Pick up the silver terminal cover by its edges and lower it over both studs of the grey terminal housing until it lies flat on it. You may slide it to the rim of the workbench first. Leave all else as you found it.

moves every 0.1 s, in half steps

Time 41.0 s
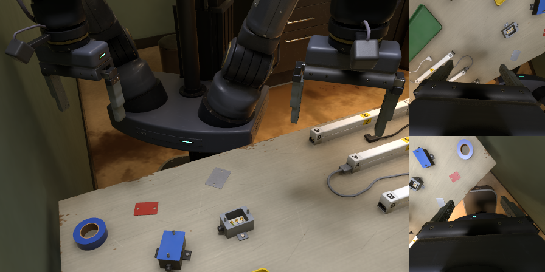C537 R445580375500600500406500534110e419517449 L546577353500600500406500535110e549515431

R500498502 L500498502500500500460
L491504507500500500460
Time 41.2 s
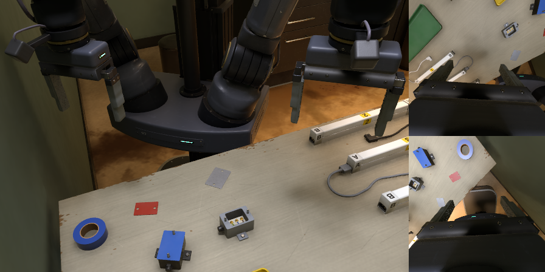C537 R445580375500600500406500534110e419517449 L546577353500600500406500535110e549515431

L476514514500502500460
L455530525
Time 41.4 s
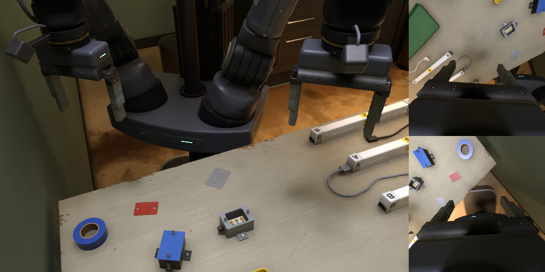C537 R445580375500600500406500534110e419517449 L543579355500600500406500535092e549515432

L434544537500504500460
L421554544500504500463
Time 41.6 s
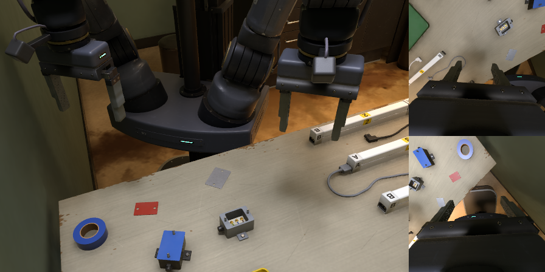C537 R445580375500600500406500534110e419517449 L536585359500600500407500537063e549515435

L415558545500504500500
L419556546500504500500
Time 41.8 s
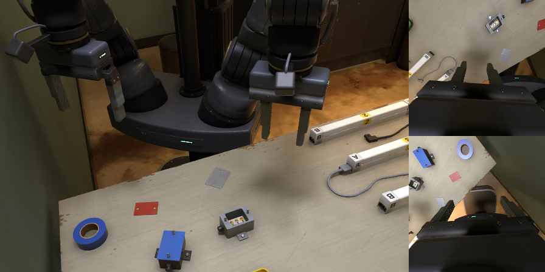C537 R445580375500600500406500534110e419517449 L527591363500600500407500538047e549514436

L419556546
L415558547500504502500
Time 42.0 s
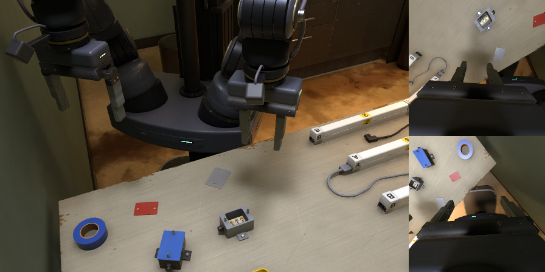C537 R445580375500600500406500534110e419517449 L518597368501600500408500539047e549514436

L415560545500504502500
L423560542500504500500
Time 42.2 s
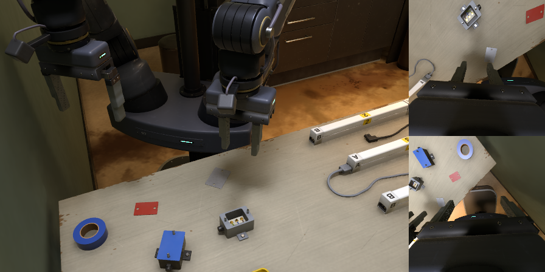C537 R445580375500600500406500534110e419517449 L510604373500600500408500540047e548514434

L432566539500504500500
L451566529500504502500
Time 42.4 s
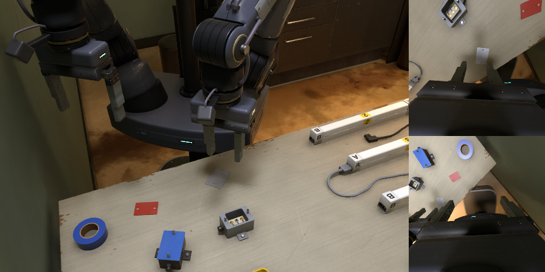C537 R445580375500600500406500534110e419517449 L503611376501600500409500542047e546515430

L472564517
L487550507
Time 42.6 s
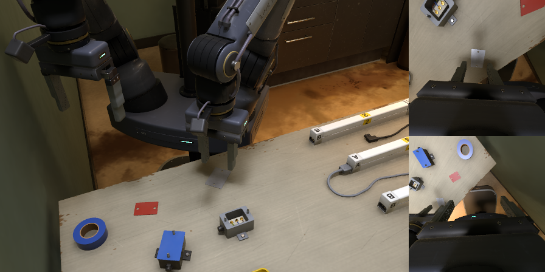C537 R445580375500600500406500534110e419517449 L501618378500600500409500542047e545515426

L496536504
L500520502
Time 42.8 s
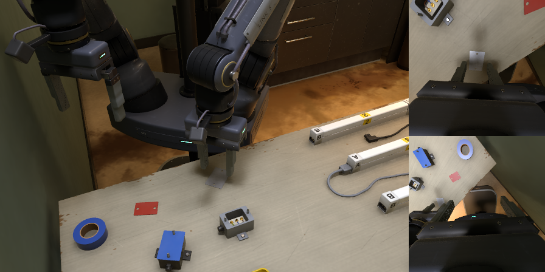C537 R445580375500600500406500534110e419517449 L500621378500600500409500542047e543516424

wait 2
L500498502
hold
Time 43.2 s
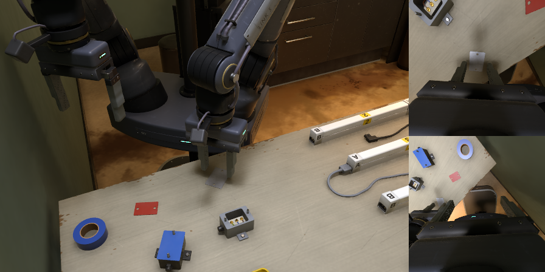C537 R445580375500600500406500534110e419517449 L500622378500600500409500542047e543516423

hold
L500498504
hold
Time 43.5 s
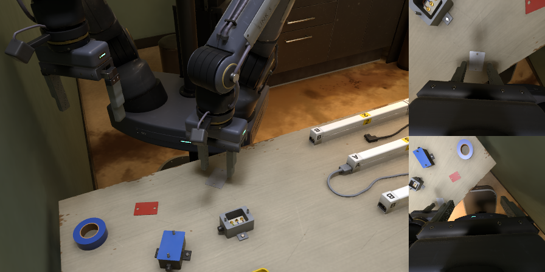C537 R445580375500600500406500534110e419517449 L500622378500600500409500542047e543516423

hold
hold
L500506500
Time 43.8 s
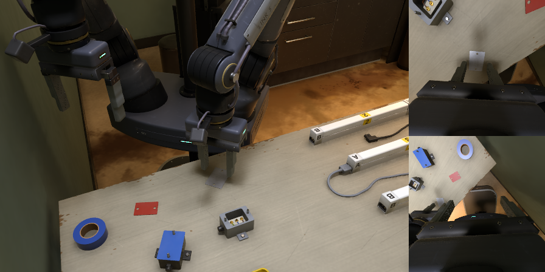C537 R445580375500600500406500534110e419517449 L500622378500600500409500542047e543516423

L500514500
L500520500
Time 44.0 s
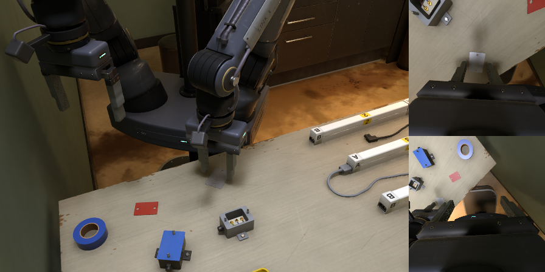C537 R445580375500600500406500534110e419517449 L500624378500600500409500542047e543516422

L500520502
L500514502
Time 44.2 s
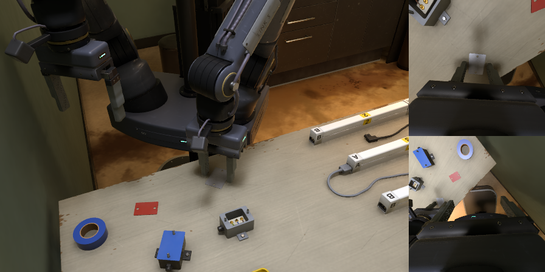C537 R445580375500600500406500534110e419517449 L500626378500600500409500542047e542516421

L500508502
L500504500
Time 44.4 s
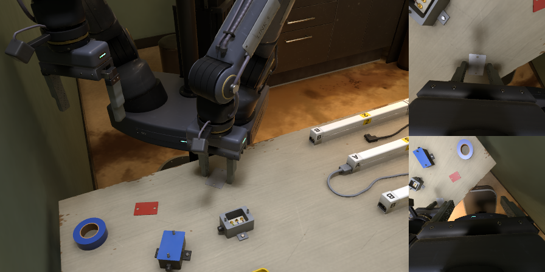C537 R445580375500600500406500534110e419517449 L501627378500600500409500542047e542516420

hold
hold
L500500502500502500489
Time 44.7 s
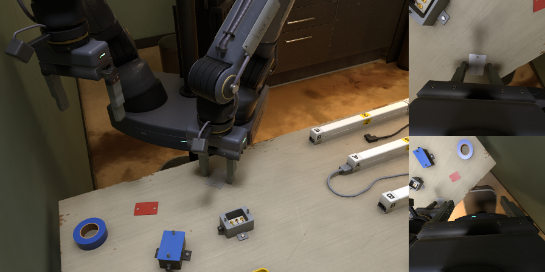C537 R445580375500600500406500534110e419517449 L501627378500600500409500542047e542516420

hold
hold
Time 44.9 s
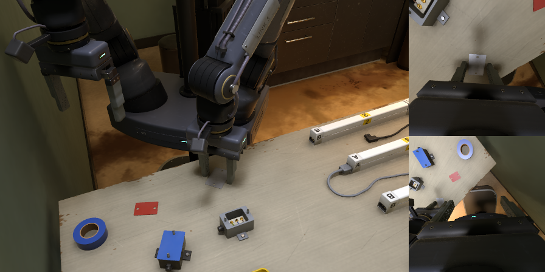C537 R445580375500600500406500534110e419517449 L501627378500600500410500543047e542516420

hold
hold
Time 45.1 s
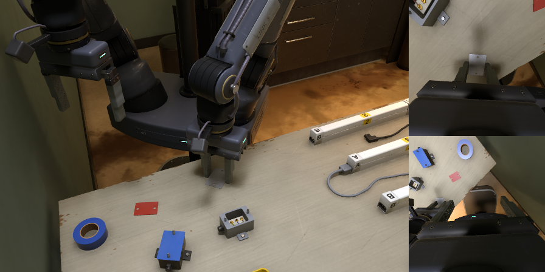C537 R445580375500600500406500534110e419517449 L501627378500600500410500543038e542516420

hold
L498500504500496500500
L497500508500490500500
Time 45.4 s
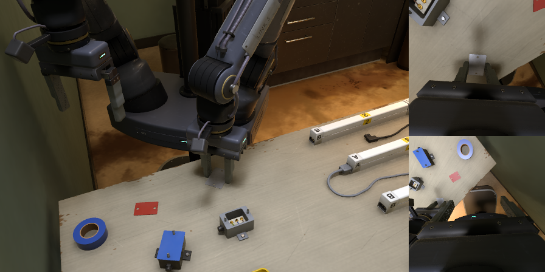C537 R445580375500600500406500534110e419517449 L501627378500600500409500542038e542516420

L494500515500482500500
L492500521500472500500
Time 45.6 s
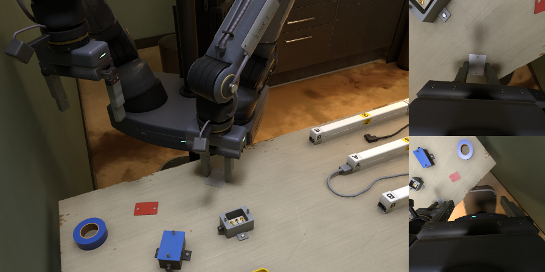C537 R445580375500600500406500534110e419517449 L500627379500600500407500536038e542516420

L489500525500464500500
L489500525500464500500
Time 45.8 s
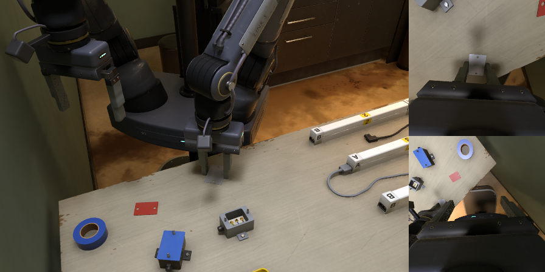C537 R445580375500600500406500534110e419517449 L499627381500600500403500524038e542516421

L491500527500464500500
L491500527500462500500
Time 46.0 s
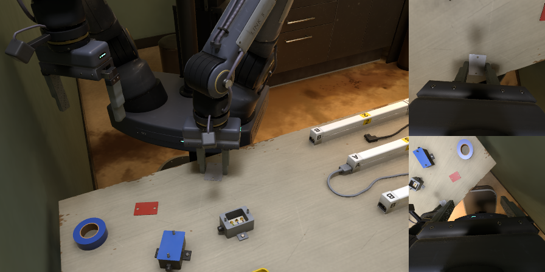C537 R445580375500600500406500534110e419517449 L498627383500600500401500511038e541515423

L489500527500462500500
L489500525500464500500
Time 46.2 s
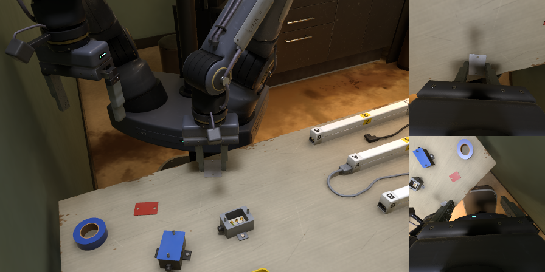C537 R445580375500600500406500534110e419517449 L498627386500600500400500497038e541515424

L489500525500464500500
L492500523500464500500
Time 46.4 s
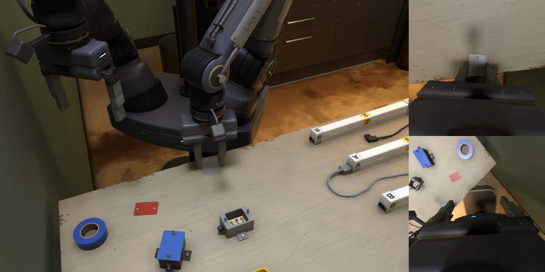C537 R445580375500600500406500534110e419517449 L497627388500600500401500487038e541515425

L492500521500468500500
L492500519500474500500
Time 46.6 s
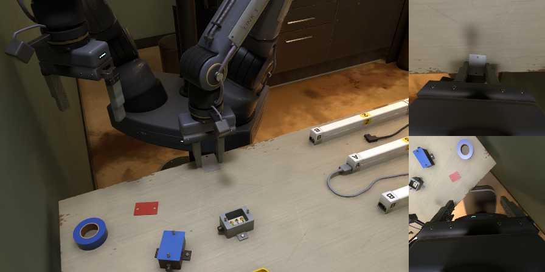C537 R445580375500600500406500534110e419517449 L496627390500600500404500472038e541515425

L494500517500482500500
L496500516500492500500
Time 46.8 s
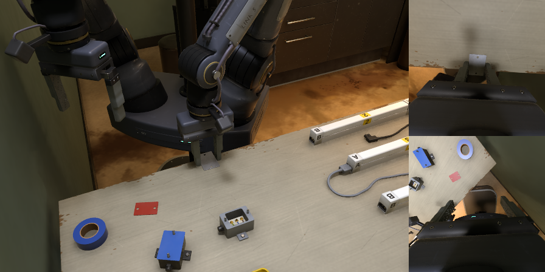C537 R445580375500600500406500534110e419517449 L495627392500600500406500465038e541514426

L497498512
L497498506500500500500
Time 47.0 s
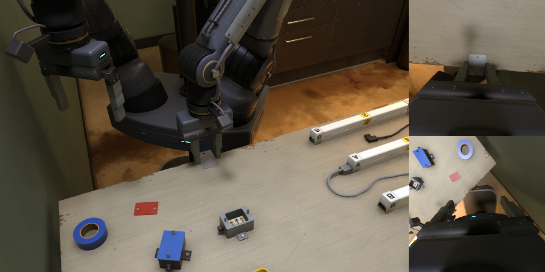C537 R445580375500600500406500534110e419517449 L495627393500600500407500464038e541514426

hold
L500500502
hold
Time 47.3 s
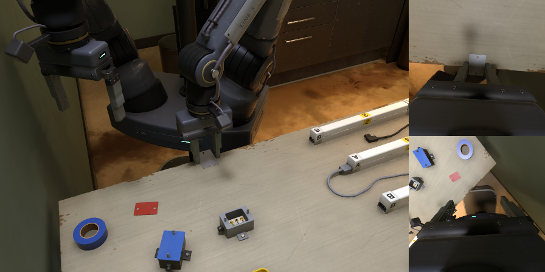C537 R445580375500600500406500534110e419517449 L495627393500600500407500464038e541514426

L500498502500500500509
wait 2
L500500500
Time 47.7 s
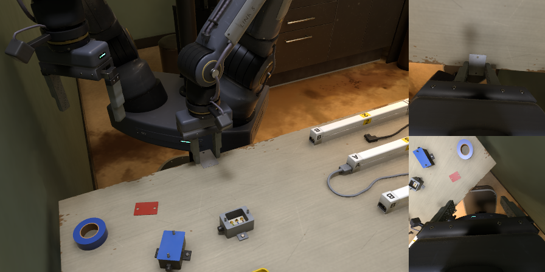C537 R445580375500600500406500534110e419517449 L495626393500600500407500464040e541514426

hold
hold
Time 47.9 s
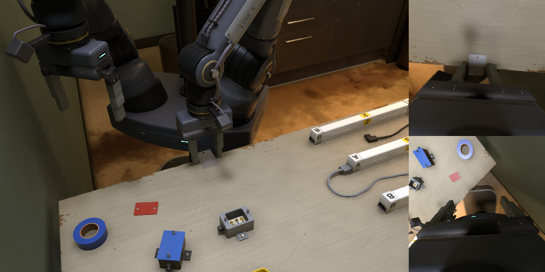C537 R445580375500600500406500534110e419517449 L495627393500600500407500464047e541514426

L500496502
L500490502498500500500
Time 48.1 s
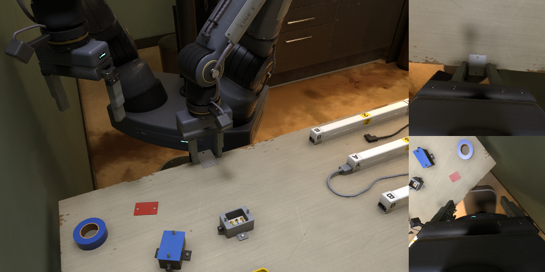C537 R445580375500600500406500534110e419517449 L495626393500600500407500464047e541514426

L498486504490500497500
L497488506483500492500
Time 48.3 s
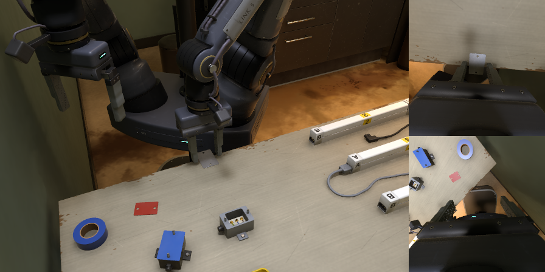C537 R445580375500600500406500534110e419517449 L494625394502600496407500464047e542514428

L497492510475500489500
L497496512469500489500
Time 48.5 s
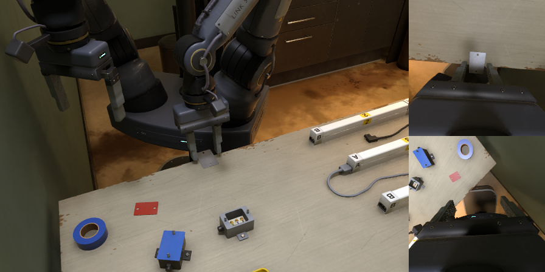C537 R445580375500600500406500534110e419517449 L494624394506599486407500464047e542514429

L495498514467500487500
L495498514469500487500
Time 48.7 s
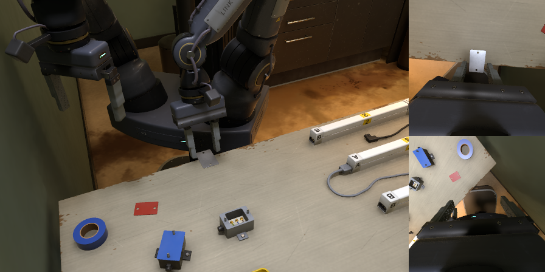C537 R445580375500600500406500534110e419517449 L494624396511596474407501464047e541513430

L495496512469500489500
L497496512471500489500
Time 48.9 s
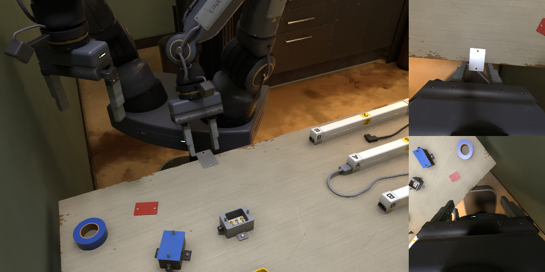C537 R445580375500600500406500534110e419517449 L493624396513593466407500464047e538513429

L497502510475500491500
L497510508481498494500
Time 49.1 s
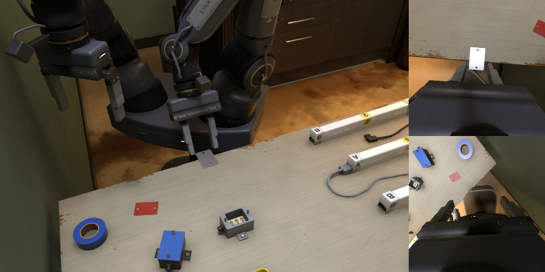C537 R445580375500600500406500534110e419517449 L493624397517588456407500464047e534512428

L499514506488498497500
L500516504496500498500
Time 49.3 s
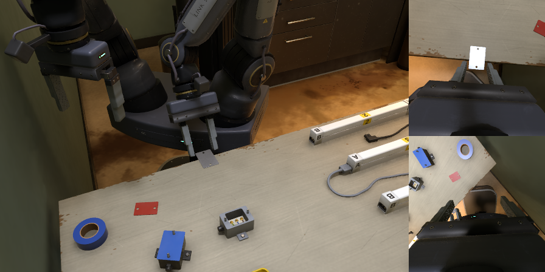C537 R445580375500600500406500534110e419517449 L493626398518587453407500464047e529512426

L500512502
L500506502
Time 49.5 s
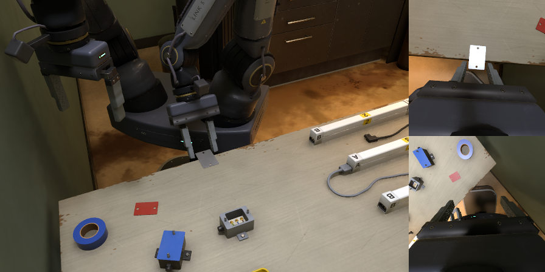C537 R445580375500600500406500534110e419517449 L493627398518587453407500464047e527513425

hold
L502500502
hold
L500498500500500500484
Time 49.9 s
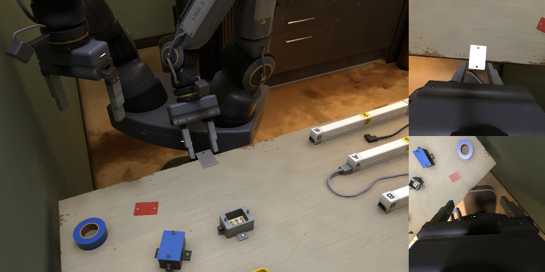C537 R445580375500600500406500534110e419517449 L493627398518587453407500464047e527513425

hold
hold
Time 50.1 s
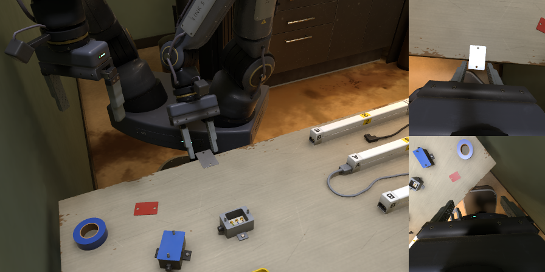C537 R445580375500600500406500534110e419517449 L493627398518587454407500464047e527513425

hold
hold
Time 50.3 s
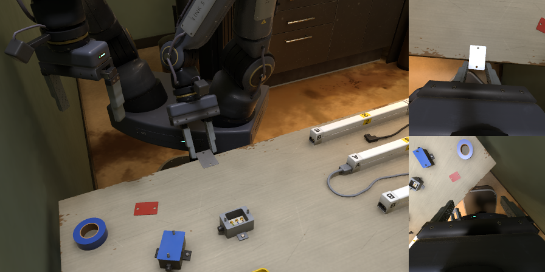C537 R445580375500600500406500534110e419517449 L493627398518587454407500464038e527513425

hold
L500492502500502500500
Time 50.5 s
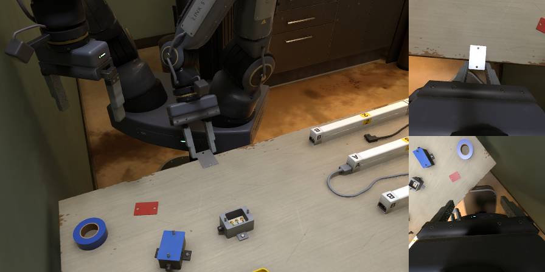C537 R445580375500600500406500534110e419517449 L493627398518587454407500464037e527513425

L500480502500506500500
L500466496500514500490
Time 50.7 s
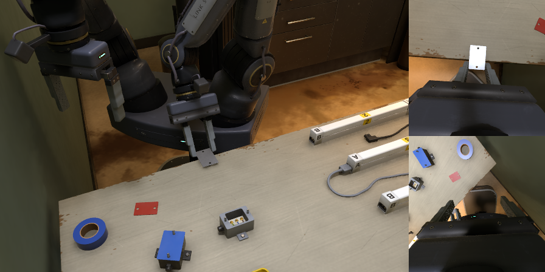C537 R445580375500600500406500534110e419517449 L493626398517587453406500466037e530512426

L503456488498526500500
L506450481498534500500
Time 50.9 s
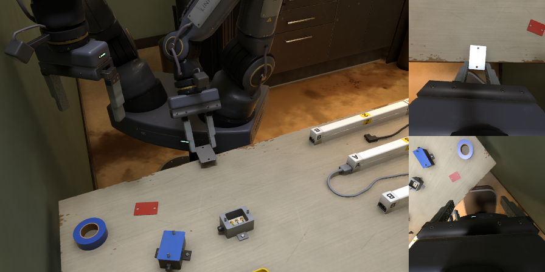C537 R445580375500600500406500534110e419517449 L493621397513587452404500474037e537512430

L506450477500538500500
L509458471500538500500
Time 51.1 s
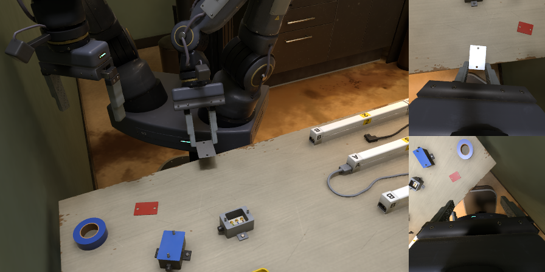C537 R445580375500600500406500534110e419517449 L494616394506587450401500487037e547513437

L512464463500538500500
L515472457500538500500
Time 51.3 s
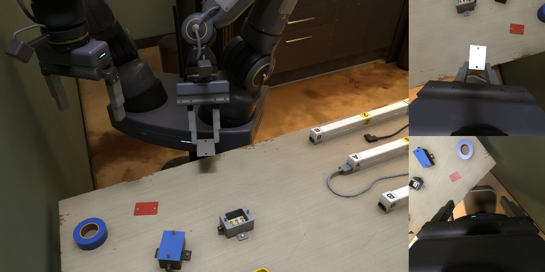C537 R445580375500600500406500534110e419517449 L495612390499587450400500501037e554515443

L517478454498538500500
L519486454498538500500
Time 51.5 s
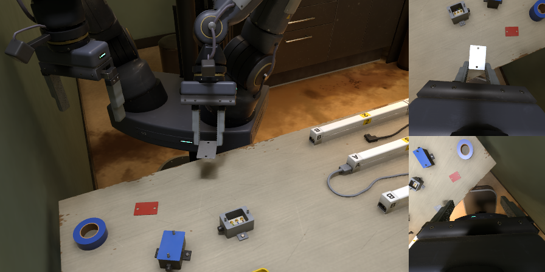C537 R445580375500600500406500534110e419517449 L497610385492587451401500515037e558517447

L517492454498540498500
L517496456500538498500
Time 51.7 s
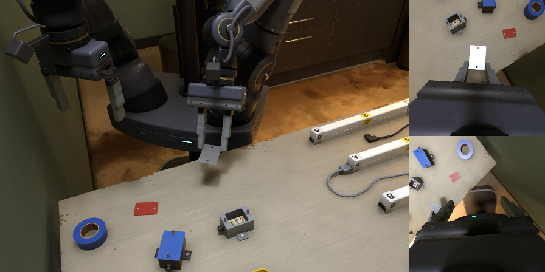C537 R445580375500600500406500534110e419517449 L498610381487587452403499525037e559517449

L519498454500540500500
L519498454498538500500
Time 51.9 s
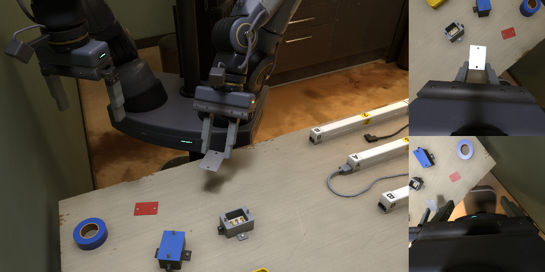C537 R445580375500600500406500534110e419517449 L500609375479587455409499542037e559517449

L519498454498538500500
L519498454498540498500
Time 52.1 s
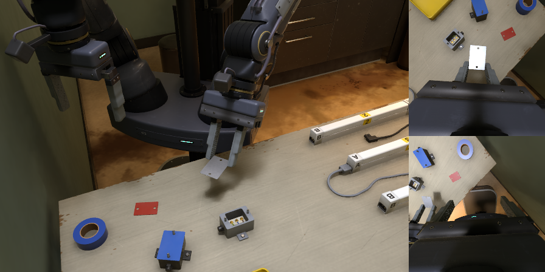C537 R445580375500600500406500534110e419517449 L502609370473587458416499554037e558517447

L519498456498540498500
L521498456498540500500
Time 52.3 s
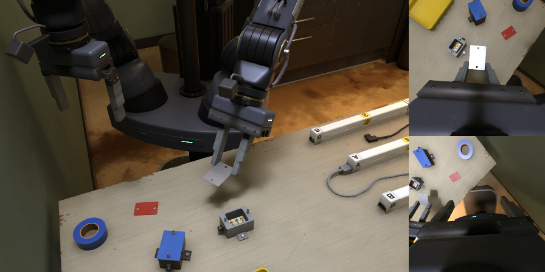C537 R445580375500600500406500534110e419517449 L505610365468587462424500565037e556516444

L521498454498540500500
L519498454498540500500
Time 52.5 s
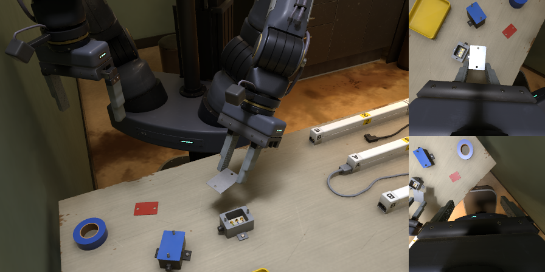C537 R445580375500600500406500534110e419517449 L507609360463587467434500575037e551514440

L517498454498540500500
L517500457498538500500
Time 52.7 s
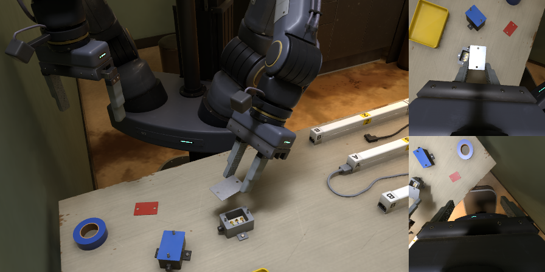C537 R445580375500600500406500534110e419517449 L509609355458587473445500584037e544513434

L518500460500536500500
L515504467500528500500
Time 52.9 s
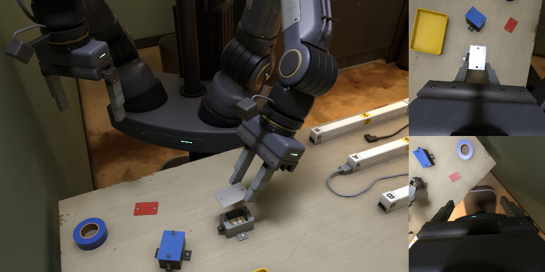C537 R445580375500600500406500534110e419517449 L511610350455587478456500590037e539514427

L510508477498518500500
L505510490498510500500
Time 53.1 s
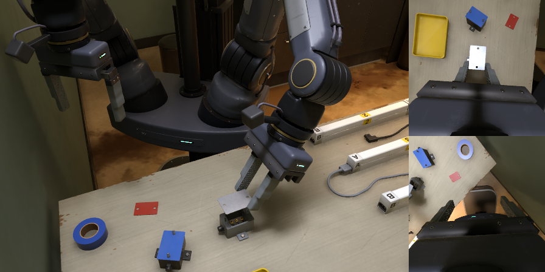C537 R445580375500600500406500534110e419517449 L512611347454587481463500593037e537515422

L502506498
hold
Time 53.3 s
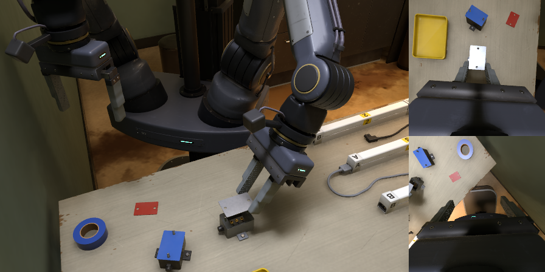C537 R445580375500600500406500534110e419517449 L513612347453587482465500594037e536515421

L498500502
hold
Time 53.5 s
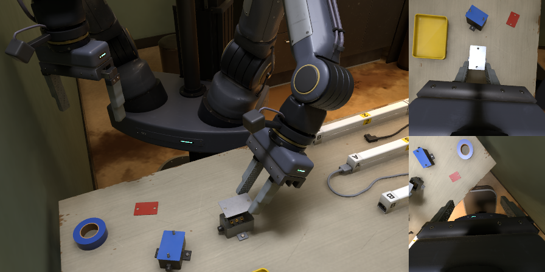C537 R445580375500600500406500534110e419517449 L512612347453587482465501594037e536515421

hold
hold
L500504504
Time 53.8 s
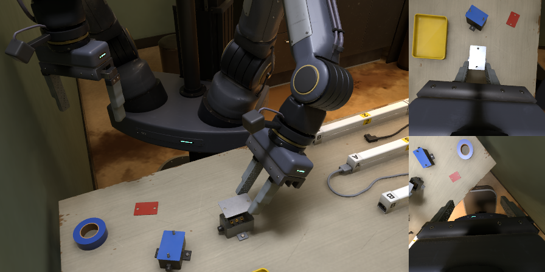C537 R445580375500600500406500534110e419517449 L512612347453587482465501594037e536515421

L500510504502500500500
L500518504
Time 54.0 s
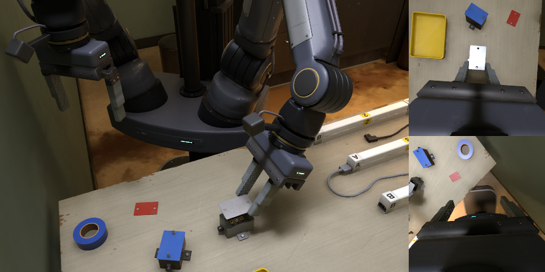C537 R445580375500600500406500534110e419517449 L512614347453587483465500594037e536515420

L500522502
L500518504
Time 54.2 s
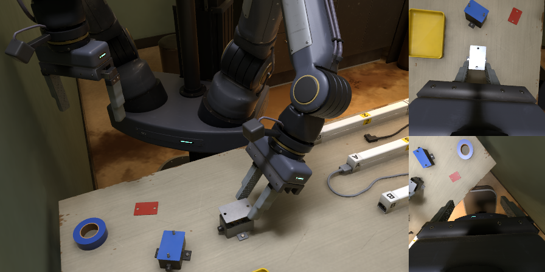C537 R445580375500600500406500534110e419517449 L512616347453587483465500594037e535516418

L502512502500498498500
L500506502
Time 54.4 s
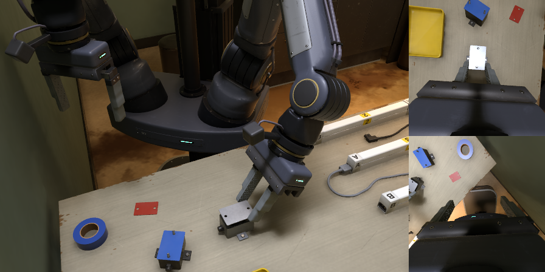C537 R445580375500600500406500534110e419517449 L513617347454587483464500593037e535516418

L498504502500500500500
L498504502
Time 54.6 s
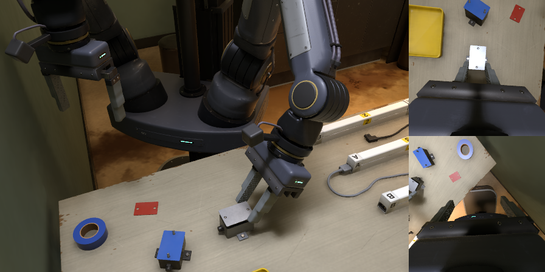C537 R445580375500600500406500534110e419517449 L512618347454587483464500593037e535516417

L500504502
hold
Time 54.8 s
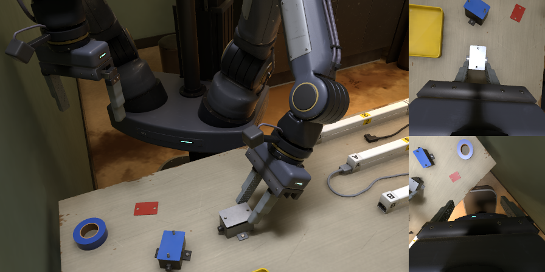C537 R445580375500600500406500534110e419517449 L512619347454587483465499594037e535516417

hold
hold
L500502502
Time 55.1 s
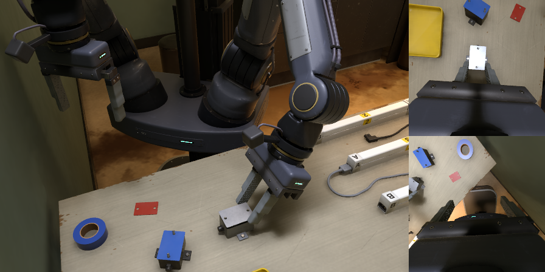C537 R445580375500600500406500534110e419517449 L512619347454587483465500593037e535516416

L500506502
L500508502
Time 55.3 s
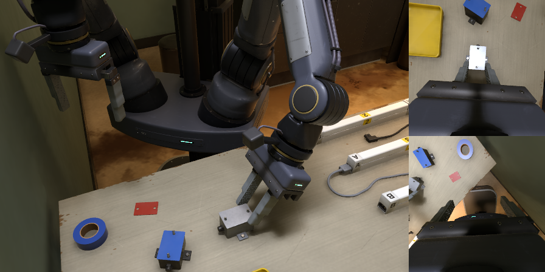C537 R445580375500600500406500534110e419517449 L512620347454587483464499593037e534517416

L500506502
hold
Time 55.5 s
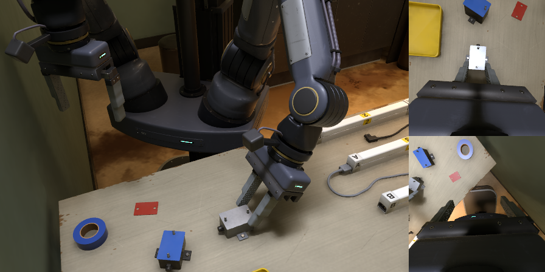C537 R445580375500600500406500534110e419517449 L513620347454587483465500594037e534517415

hold
L500500502500500500519
hold
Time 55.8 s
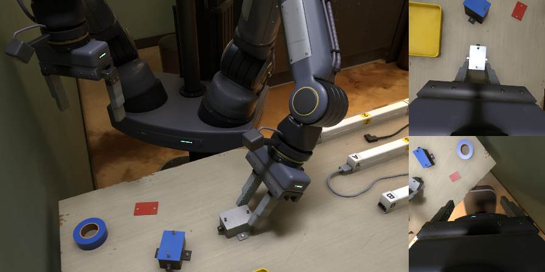C537 R445580375500600500406500534110e419517449 L513620347453587483465500594037e534517415

hold
hold
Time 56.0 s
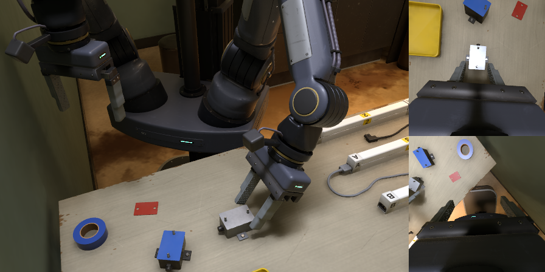C537 R445580375500600500406500534110e419517449 L513620347454587483465500594056e534517415

hold
L498498502
L500492502
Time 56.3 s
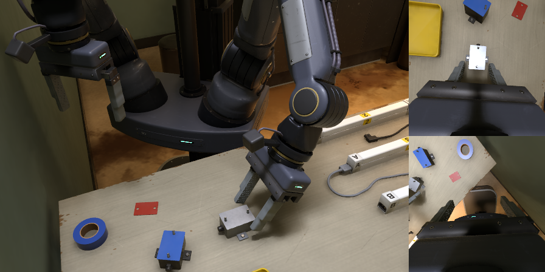C537 R445580375500600500406500534110e419517449 L513620347454587483465500593056e534517415

L502482504
L506466505
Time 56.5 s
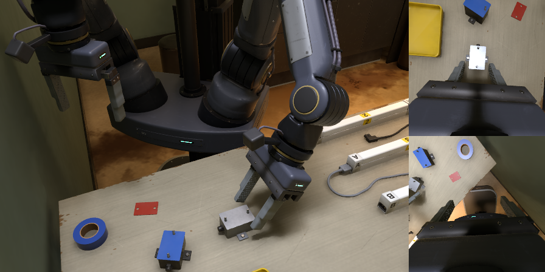C537 R445580375500600500406500534110e419517449 L513619347454587483465500593056e535516416

L510448505
L514438505
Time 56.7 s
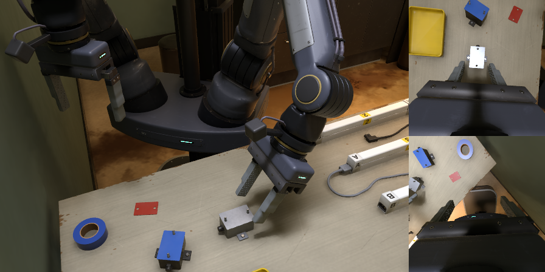C537 R445580375500600500406500534110e419517449 L513616347454587483465500594056e536515420

L511442507
L507456507
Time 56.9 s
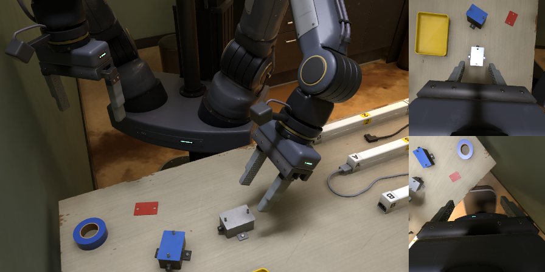C537 R445580375500600500406500534110e419517449 L515609348454587483464500593056e539514424

L506470505
L504482502
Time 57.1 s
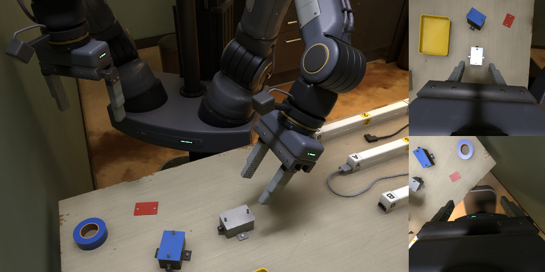C537 R445580375500600500406500534110e419517449 L516605348454587483465500593056e540514426

hold
hold
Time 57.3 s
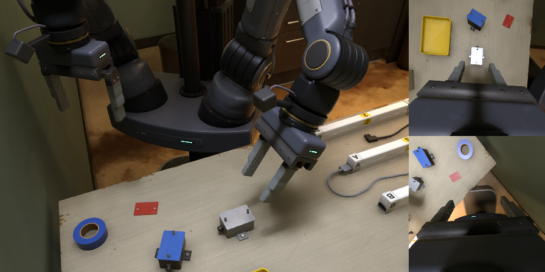C537 R445580375500600500406500534110e419517449 L516604348454587483465500593056e540514427

hold
hold
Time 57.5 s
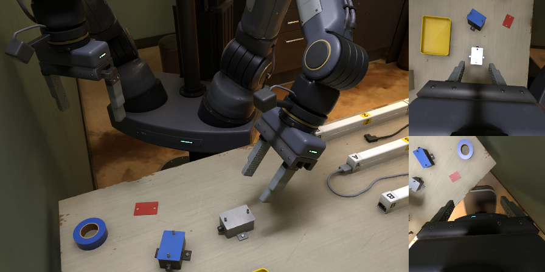C537 R445580375500600500406500534110e419517449 L516604348454587483465500593056e540514427

hold
hold
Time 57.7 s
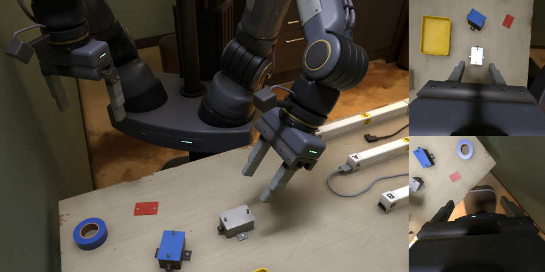C537 R445580375500600500406500534110e419517449 L516604348454587483465500593056e540514427

hold
hold
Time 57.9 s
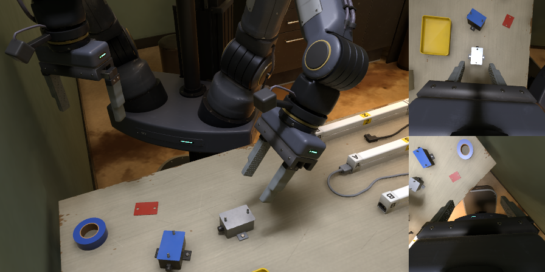C537 R445580375500600500406500534110e419517449 L516604348454587483465500594056e540514427

done
